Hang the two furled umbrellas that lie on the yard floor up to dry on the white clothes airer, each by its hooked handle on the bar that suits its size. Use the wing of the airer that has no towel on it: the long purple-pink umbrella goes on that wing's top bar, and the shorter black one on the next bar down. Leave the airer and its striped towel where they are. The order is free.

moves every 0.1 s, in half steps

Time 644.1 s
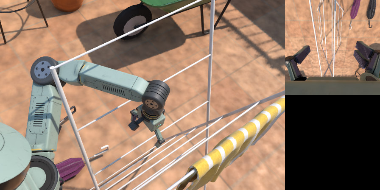C556 R530751374500600500440500580120e446708402

hold
R498500494496500502500
R495498482488500504500
R487492464472498509500
R480482443458498512500
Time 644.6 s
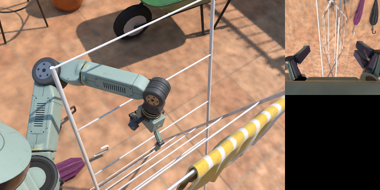C556 R528750369495599485440509579120e447710403

R476466431445498516500
R473450427437496520500
R474432435435494522500e510532508
R476414441433492522500e506526506
R480402457433490522500e502528506
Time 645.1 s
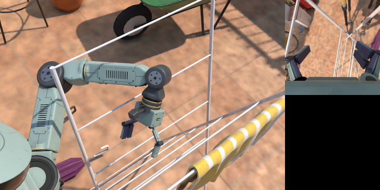C556 R521732351482573434431539561120e449719405

R483396475435488520500e498528506
R488394496439484520500e488528506
R490394514441478522500e478528505
R493406536443474524500e466532505
R494424556449470524500e456530502
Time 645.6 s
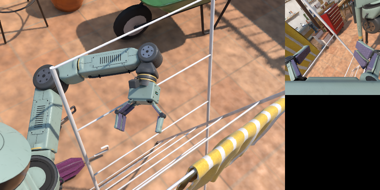C556 R518705354489525404414546522120e444725406

R496444570455468524500e444526498
R497462576461468523500e446524496
R499480582467468523500e446524494
R501492590469466525500e446520492
R501504592471466525500
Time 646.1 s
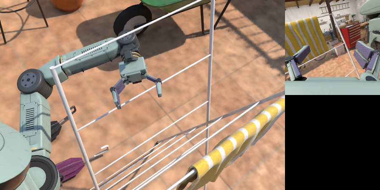C556 R518698377518494402405526481120e429731405

R501514596473466525500
R501528596475466525500e448518486
R499540596477464525500e449514484
R497552592479464525500e449516482
R497566590479464527500e453518482
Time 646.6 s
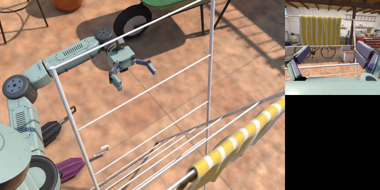C556 R518708403552481416415495448120e416737402

R495582582479464529500e447520478
R494602570481462529500e441522472
R494618556485462529500
R492632546487464530500e445526468
R489640540489466530500e447522466
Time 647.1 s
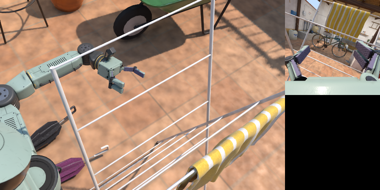C556 R516739419580488442442465427120e401744395

R485646537491466528500e457522470
R483650539491468526500e463530471
R481650541491468526500e471528475
R477652541491470526500e479530479
R473656541493470526500e483528481
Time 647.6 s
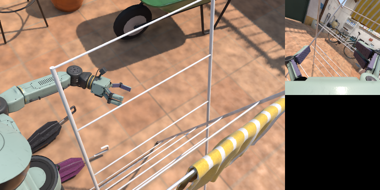C556 R511781430595505469475448418120e392752388

R469654539497472526500
R465652533499476526500
R461656531503478526500
R459652525505480526500e502530492
R455654520507482528500
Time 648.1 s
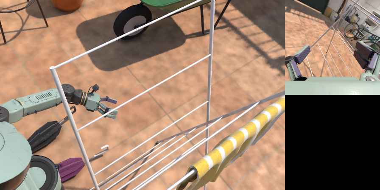C556 R501823438596527489506447415120e391763384

R453650518509484530500
R447652518511486532500
R443648516513486532500
R439648516515486535500e514530499
R433648516517486537500e516530499
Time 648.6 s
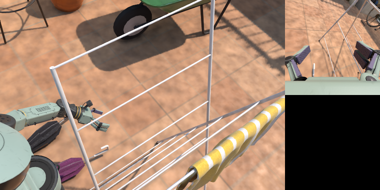C556 R485865443584554506530463412120e394773382

R433636516517488535500e516530497
R435618514515488533500e516530497
R446592512511490528500
R464556509507494520500
R478532505506496512500
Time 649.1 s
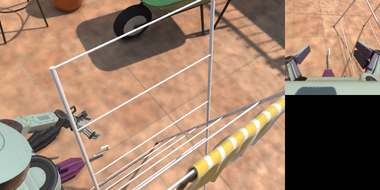C556 R471890446568570519544482412120e398781381

hold
hold
hold
hold
R500502500
R500506500
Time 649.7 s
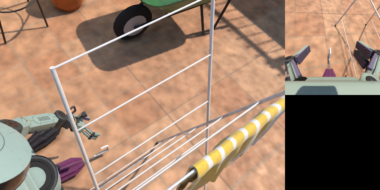C556 R471891447567571520544483412120e398781381

R500516500e500514500
R500526500e498526502
R500536500e498536502
R500542500e500542500
R500550500e504550498
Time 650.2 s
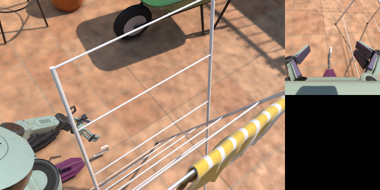C556 R471899446567571520544483412120e399789381

R500552500e506552498
R500546500e502546498
R500542500e500542500
R500542500e500542500
R500542500e500542500
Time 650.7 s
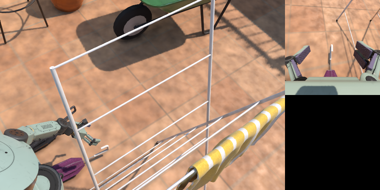C556 R471912447567571520544483412120e399802380

R500542500e500542500
R500538500e498538500
R500542500e500542500
R500542500e500542500
R500540500e500540500
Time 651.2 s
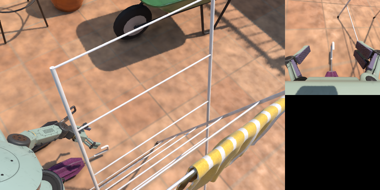C556 R471923446567571520544483412120e399813380

R500538500e500538500
R500538500e498538500
R500540498e498540500
R500542500e500542500
R500540500e500540500
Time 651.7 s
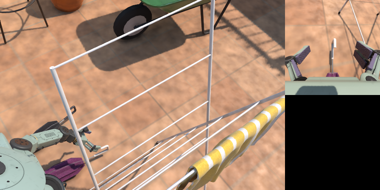C556 R471934446567571520544483412120e399824380

R500540500e500540500
R500540500e500540500
R500538500e498538502
R500530500e494532504
R500520500e494520502
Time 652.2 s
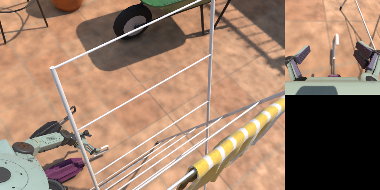C556 R471944446568571520544483412120e399834381

Re498510502
hold
R500502500
hold
hold
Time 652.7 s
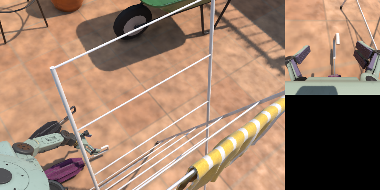C556 R471945446567571520544483412120e398836381

R502510498500500500460
R502524494500500500460
R504540490500500500460
R504554488500500500460
R507568484498500500460
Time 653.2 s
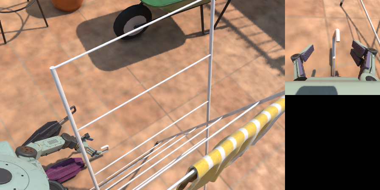C556 R472953444568571520544483412100e402843379

R507574482500498500460
R509570482500498500460
R507564484
R504548490
R502536490
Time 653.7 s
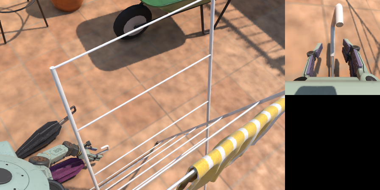C556 R473971440568571520544482412055e416857374

R500522494
R500512498
R502506500
hold
hold
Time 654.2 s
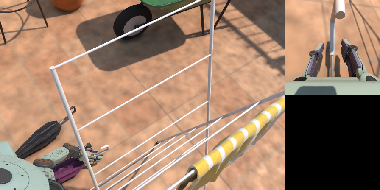C556 R474974439568571520545482412052e419860373

R498500500500500500460
R498500500500500500460
R500500500500500500460
R502500500500500500460
R500500500500500500460
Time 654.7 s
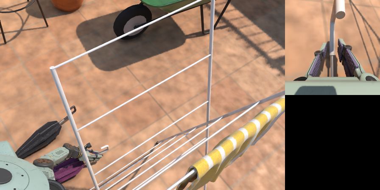C556 R474974439568571520545482412027e419860373

hold
hold
hold
hold
hold
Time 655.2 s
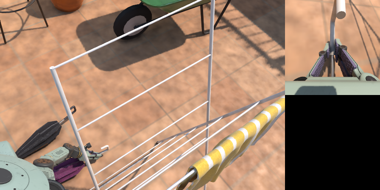C556 R474974439568571520544482412013e419860373

hold
hold
R506488500500500498500
R512474502500502496500
R518450505500504490500
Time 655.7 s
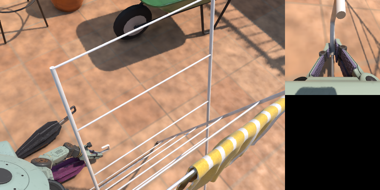C556 R475970440570569519543481412013e417858373

R524430507500508486500
R528410507501510480500
R530398507501512478500
R528390509501514476500e462462511
R528390509501514474500e470464511
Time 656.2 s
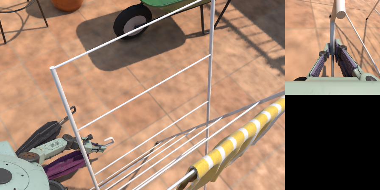C556 R483945442582556513532475409013e405848375

R530390507501514474500
R532390507503514474500
R530394507503514474500
R532394507501512474500
R532390507501512472500
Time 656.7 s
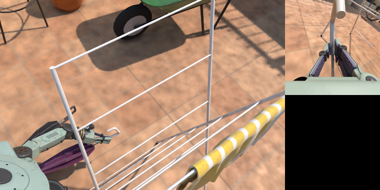C556 R491916443592538503516470406013e398840378

R528392509501514470500e500486508
R530392509503514470500e504488512
R532394507503512470500e506492510
R534396505501512470500
R534394507501514470500
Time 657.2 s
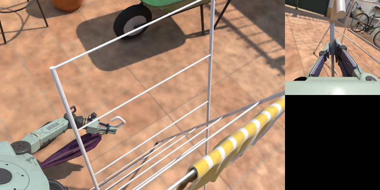C556 R500887445598517492498468405013e398834381

R532394509503514468500
R534392509501514468500
R534396509501514468500
R536394509501514466500e541500527
R538396509501516466500
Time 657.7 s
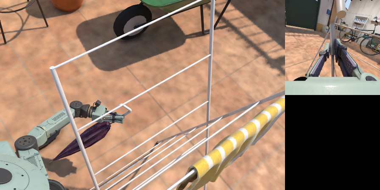C556 R509858448597492479477471407013e405832387

R542398509501516466500
R544404510499516464500
R542406511499518464500
R540410511499518464500e583494533
R538418509499516468500
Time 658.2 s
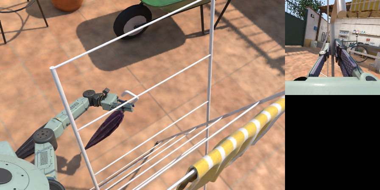C556 R520832451585464463454481413013e423830396

R530414503499514474500
R516410499499514482500
R502402494500512490500
R496394488500510494500e478456511
R491392484500510498500
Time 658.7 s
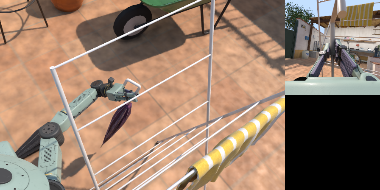C556 R522806449574451454442488419013e431824401

R489394482502510498500
R487390482502510498500
R489394482502510498500e484454507
R489394484502510496500e490452508
R489390482502510496500e494448510
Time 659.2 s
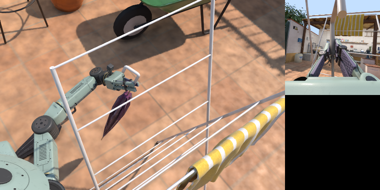C556 R519777444568450447435491425013e425812403

R489392482500510496500e496452508
R489390482500510496500e498450506
R489392482502510496500e504450506
R489390482502510496500e506448504
R489392484500510496500e510448504
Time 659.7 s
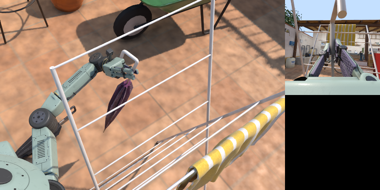C556 R516747439561448440427493432013e425799405

R489394484500510496500e512448502
R491406484500508496500
R493418486500506498500
R494442492500504498500
R496462494500504498500
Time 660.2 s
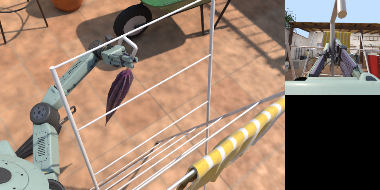C556 R513726436556447437423495436013e428787405

R498482496
hold
R500498500
hold
R500496500
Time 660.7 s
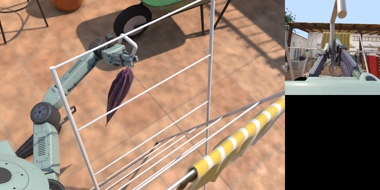C556 R513724436555446436423495437013e429787405

R498482498502502500500
R496464494502504500500
R496438488502508500500
R499418484502510500500
R515416471502508500500e530448497
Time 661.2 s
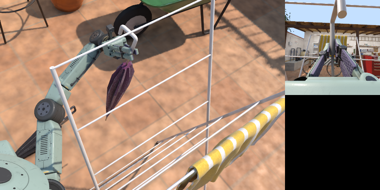C556 R513710433551448432419496442013e435779406

R532428457502506500500e522454495
R550444444504504504500e518462495
R562460438508502508500e516466493
R560478442510500508500e510472492
R550494450510498508500e502480494
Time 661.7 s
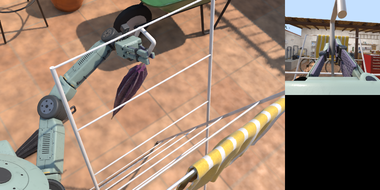C556 R527699418552453428418496444013e440770404

R541504461508498510500e502484496
R533504467508500510500e506482496
R525488475508500506500e514476495
R519470481506500504500e516472491
R515458485e522468491
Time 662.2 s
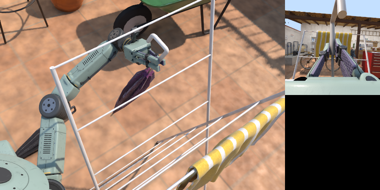C556 R534696411554460426418494443013e442765403

R512450486502500502500e522466487
R510446488502500502500e527464485
R510448488e527466485
R508450492e529468485
R504454496e527474485
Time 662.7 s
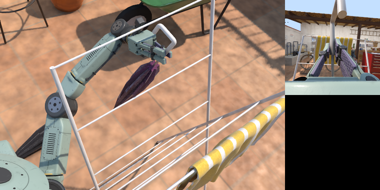C556 R537682408554461426418494443013e450755399

R496460504e522480487
R490466508498500498500e518484489
R486472511496500496500e512490492
R485478515496500496500e512494492
R481482517496500496500e506496496
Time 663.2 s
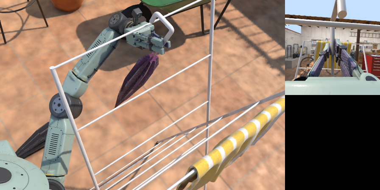C556 R534674412553457427418495443013e455752397

R479488519496500496500e504500498
R479494519496500496500e498506500
R481498517494500494500e492510506
R483504515494500494500
R486514511494500494500
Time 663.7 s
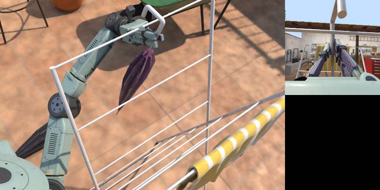C556 R529674417550449430418497443013e453754399

R488522510494500494500
R490524508494500494500
R494524504496500496500
R496522502496500498500
R496520502498500498500
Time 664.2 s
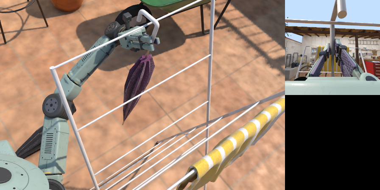C556 R527681418547442434418498443013e446764403

R496518500
R500512498500500500500
R500508498
hold
hold
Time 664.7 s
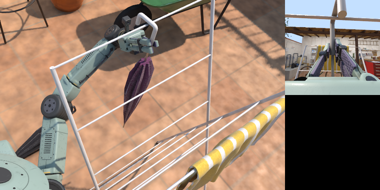C556 R526684418547442434418498443013e444767404

hold
R500498500500500498500
R500498500
R500500500500500500540
R500498498500500500540
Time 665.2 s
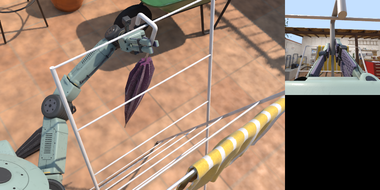C556 R526684419546441434418499443016e444767404

R500498500500500500540
hold
R500502500
hold
hold
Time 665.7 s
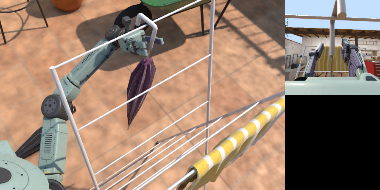C556 R526684418546441434418499443054e444767404

hold
hold
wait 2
R494504508
R485510519
R467520533e488502500
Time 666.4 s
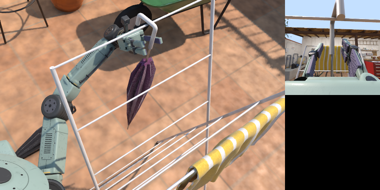C556 R525685420547441434418499443054e444768404

R451532540500500500540
R430552544502498502540
R420572541504498504540
R415588529508496506540
R417600515512496510540e420538491
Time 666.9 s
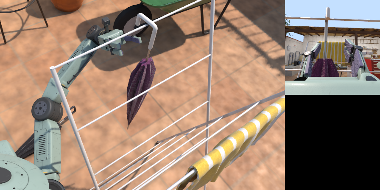C556 R506701431550444434419498441073e431776404

R424612505515496517540e420534485
R434618498517496521538e429534483
R446624492521496525500e437524482
R456628488525496529500e443516478
R466628489527496531500e453506478
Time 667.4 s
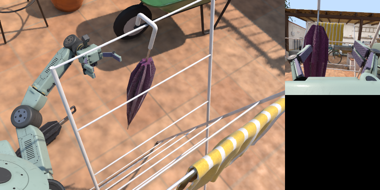C556 R489733430562466429423492436117e410785399

R470632493529496535500e461500481
R474632495531496539500e467494481
R478626499531496539500e475490485
R478626507529496539500e479488485
R474624513529494539500e480484487
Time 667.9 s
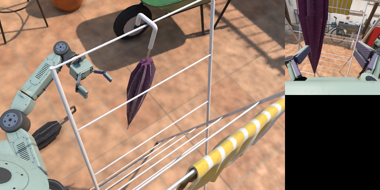C556 R482769430570508429430485430120e401784394

R469624519531492541500e479484483
R467622525530492543500e484482487
R463618531528490543500e484482487
R461616537529488541500e486482490
R454614542528486543500e485478483
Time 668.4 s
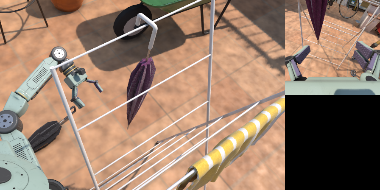C556 R473802437564551443443481420120e396781391

R450608546528484543500
R448602550529482541500
R444602556527480541500
R442598558527476539500
R442596560527472537500
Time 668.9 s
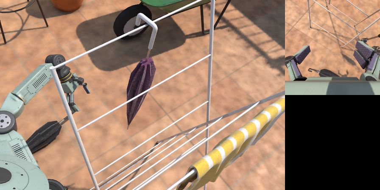C556 R458831452546584470466485407120e393778388

R444590560527468533500e490488492
R444592564527462531500e492486492
R446590564525458527500e492496492
R448592564525456521500
R452592562525456515500
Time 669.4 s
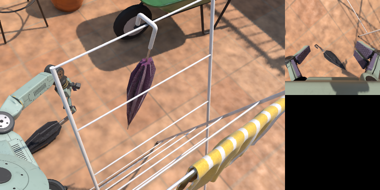C556 R443857469526596503502503400120e391778386

R454592562526452509500
R458592565528452503500
R458592565528452499500
R456592566530452495500
R452588568530454491500
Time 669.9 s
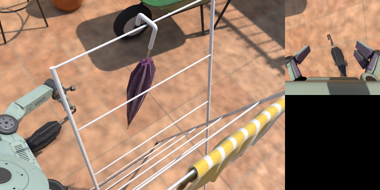C556 R430882487515592535543526414120e392788388

R454576560528458489500
R460564551524464491500
R473544537518476493500
R481528523512484494500
R492512512
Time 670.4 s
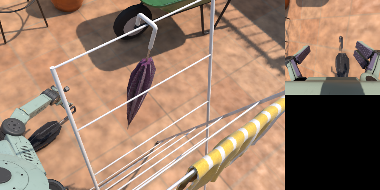C556 R420897499509583555566536435120e395799390

hold
hold
hold
R500502500
R500510500e500508500
R500522500e500520500
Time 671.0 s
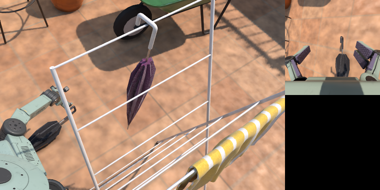C556 R420898499508582556567537436120e395800391

R502534500e500532498
R500540500e500538500
R500552500e502548500
R500552500e500550500
R500548500e500548500
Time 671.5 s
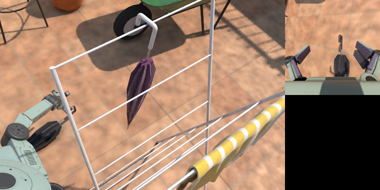C556 R420910499509583556567537436120e396812391

R500542500e498542500
R500546500e500544500
R500544500e500544500
R500542500e500542500
R500542500e500542500
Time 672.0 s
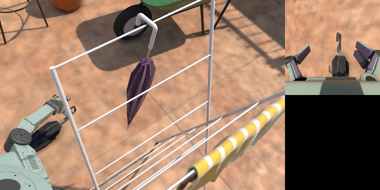C556 R420922499509583556567537436120e396824391

R500544500e500544500
R500540500e498540500
R500542500e498542500
R500544500e498544500
R500544500e500544500
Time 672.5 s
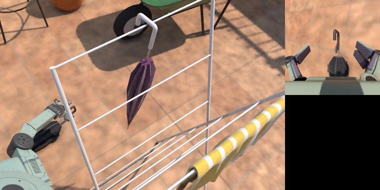C556 R420934499509583556567537436120e396836391

R500546500e500546500
R500544500e498544500
R500534500e498538500
R500526500e496530498
R500514500e498518500
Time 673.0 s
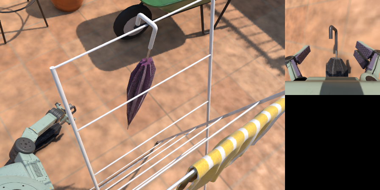C556 R420945499509583556567537436120e395847391

hold
R500502500502500500500
R500504500
hold
hold
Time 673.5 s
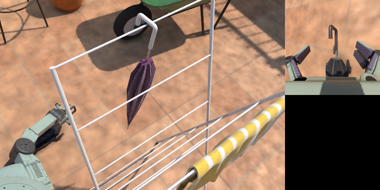C556 R420946499508582556567537436120e395847391

R498510502500500500460
R498522504500500500460
R496540504500500500460
R494554508500500500460
R492568510500500500460
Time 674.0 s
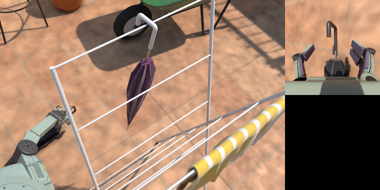C556 R419952500508582556567537436101e398855391

R490572512500500502460
R490570510502500502463
R492560510
R494546508
R496534506500498500500
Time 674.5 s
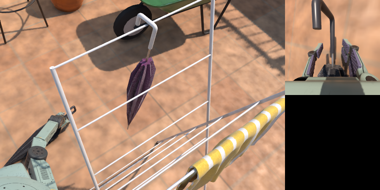C556 R417971503508582556567537436051e407872392

R496520504
R498514502
R498506502
hold
hold
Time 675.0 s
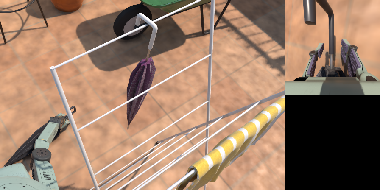C556 R416974503508582556567537436051e410876392

R500500500500500500460
R500500500500500500460
R500500500500500500460
R500500500500500500460
R500500500500500500462
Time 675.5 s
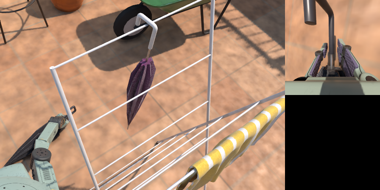C556 R416974503508582556567537436024e410876392

hold
hold
hold
hold
hold
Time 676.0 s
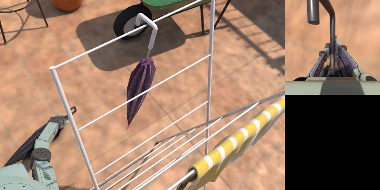C556 R416974503508582556567537436013e410876392

hold
hold
R508494498500502496500
R518486497500506492500
R530470493502512486500
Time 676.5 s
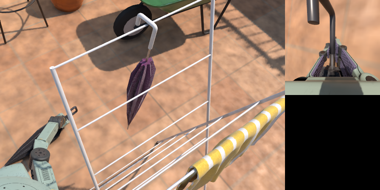C556 R419972503512582555566535434012e409876391

R538458487503516480500
R545444482505522474500
R547434478505524468500
R543426474507526466500e445500464
R543428474507526464500e457498468
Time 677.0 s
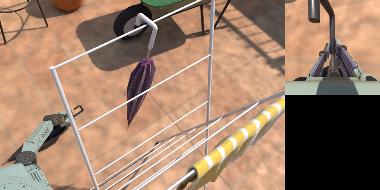C556 R430956497540576551559522422013e396872385

R545424472505526464500e465502471
R549424472503526466500e477506477
R549420474505526464500e485508485
R549422476503526464500e494508492
R547418474503524464500e494512492
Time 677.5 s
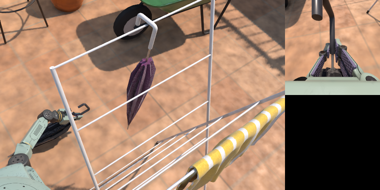C556 R443936489569561539544508411013e390870381

R543418474503524464500e498510492
R543420474503524462500e506510500
R543420474501524462500
R549420472501524462500
R549422472501522464500
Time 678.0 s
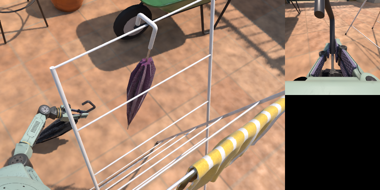C556 R454915482590537522525497403013e390870381

R547422474499522464500
R541424475499524464500
R539428473499524466500
R543426472497524466500
R547422470497524468500
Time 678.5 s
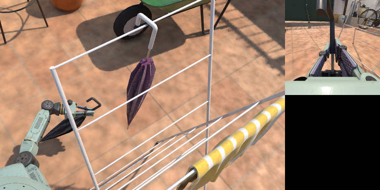C556 R466894474599510501502490400012e396872385

R549426470497526470500
R551426470497528468500
R551428472495526468500
R551430470495526470500
R549438468495526470500
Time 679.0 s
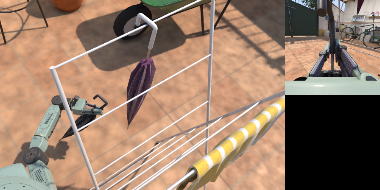C556 R480875466596484477475489404012e406872391

R549444468497526472500
R551444468497526472500
R545446468497526474500
R535442465497524478500
R521434459497518486500
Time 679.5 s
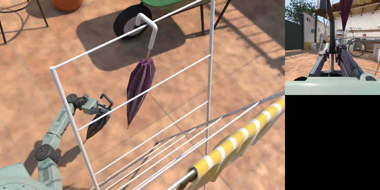C556 R491859457582462457451494413012e418874396

R512426450498514490500e466498487
R502418442500510494500
R496414438502510496500
R492410436502510498500
R492412436502508496500e457486482
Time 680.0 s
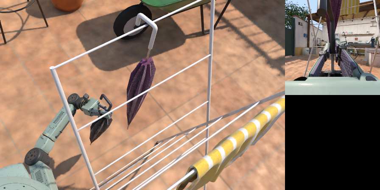C556 R491836440574456450443496418012e407874391

R492410434502508496500e459482485
R494412436502508498500e466482487
R494408434504508496500e472480489
R492412436504508496500e476478493
R494412434502510496500e478478493
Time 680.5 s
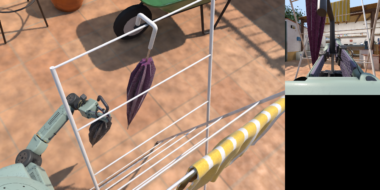C556 R489815424569454444437500422012e398870387

R494412436500510496500e480476495
R494420442502508496500e486478498
R494434452502506496500e490480500
R497454468502504498500
R499470478
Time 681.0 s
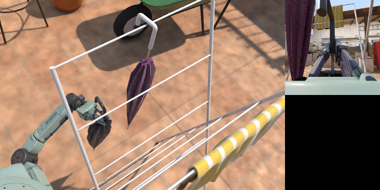C556 R488795410564452439432502427012e395865387

R498486490500502500500
hold
hold
hold
R500486490502502500500
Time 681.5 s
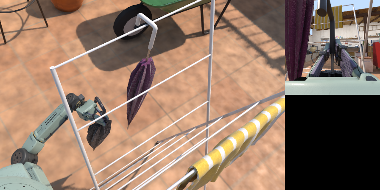C556 R488794409563452439431502427012e395864387

R499468476502504500500
R496446458502506500500e492476502
R494430446500508498500e490468502
R492420438502510498500e496464506
R492416434502510498500e500464508
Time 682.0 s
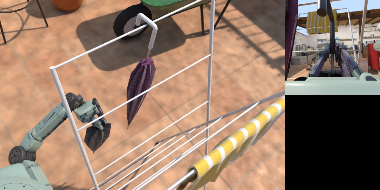C556 R486777396558452434426504433012e393858388

R499420428504510498500e500460508
R507426424504508498500e504456510
R519436419506506500500e502456508
R531450415508502502500e504458508
R535466417510500504500e504460506
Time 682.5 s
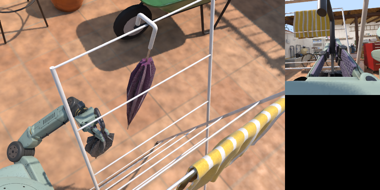C556 R491760374554455429423507437012e394847390

R533482427512500504500e504460504
R528496439512500504500e500470502
R524506451512500506500e500472500
R517498463510500506500e500472500
R511480470508500504500e504468502
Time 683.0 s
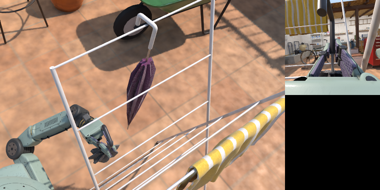C556 R497758359556464425422509438012e395839391

R511464478506500502500e508462504
R509452484e510458504
R507448484e510456502
R506448486502500500500e508458500
R504448488e512458500
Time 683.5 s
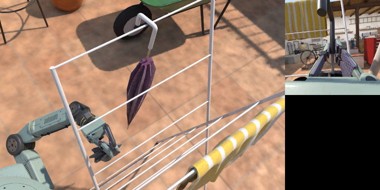C556 R499745355556466424422510438012e398828391

R502452494e512462500
R500456500e510470500
R498464506498500500500e508480500
R494470514496500498500e506488500
R491472518494500498500
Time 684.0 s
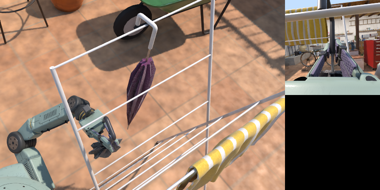C556 R499735356556464425422509438012e400821392

R489480522494500498500
R489486526494500496500
R489492526494500496500
R489498524494500498500
R489506520492500496500
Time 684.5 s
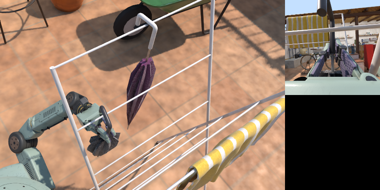C556 R496733363554457428422507437012e401824393

R491514516490500496500
R496520512490500496500e492536502
R496522512492500496500e490536500
R496522508494500498500
R498522504494500498500
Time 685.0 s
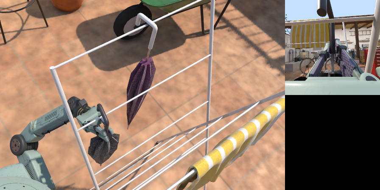C556 R494739366553448432423505437012e400834393

R500520502
R500518502498500500500
R498512500
R500508500500500500500
hold
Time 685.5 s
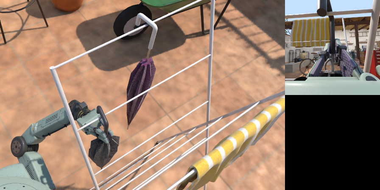C556 R494743367552447433423504436012e399839394

hold
R500498498500500500500
hold
R500500500498500500540
R500500500500500500540
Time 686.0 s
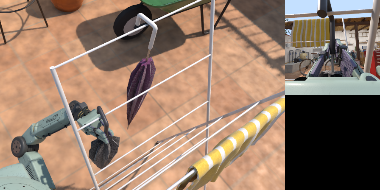C556 R494743367552446434423503436017e399840394

R500500500500500500539
hold
hold
hold
hold
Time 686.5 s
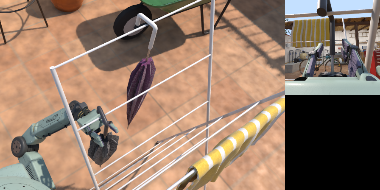C556 R494743367552446434423504436054e399840394

hold
R498500500
R494504508
R487508518
R477512533e482506489
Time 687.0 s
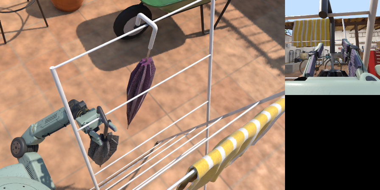C556 R492744369552446434423504436054e399841393

R464516547
R454522560
R447526570502500500540e486520490
R445528574502500500540e484518487
R445526574500500500540e490512492
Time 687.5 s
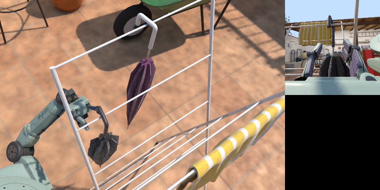C556 R479751387552446434423504436064e394846390

R443528574500500500540e492508494
R445528574500500500540e494506496
R452522564500500500540
R462518553500500500535
R475512535
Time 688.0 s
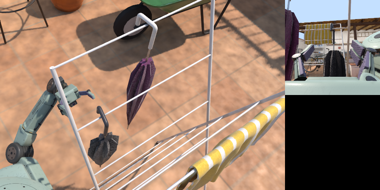C556 R466757405552446434423504436107e393848389

R483508521
R492504510
hold
hold
hold
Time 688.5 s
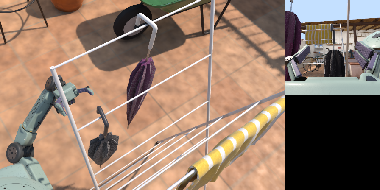C556 R464758407552446434423504436120e393848389

hold
hold
hold
hold
hold
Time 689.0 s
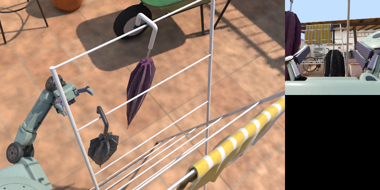C556 R464758407552446434423504436120e393848389

done
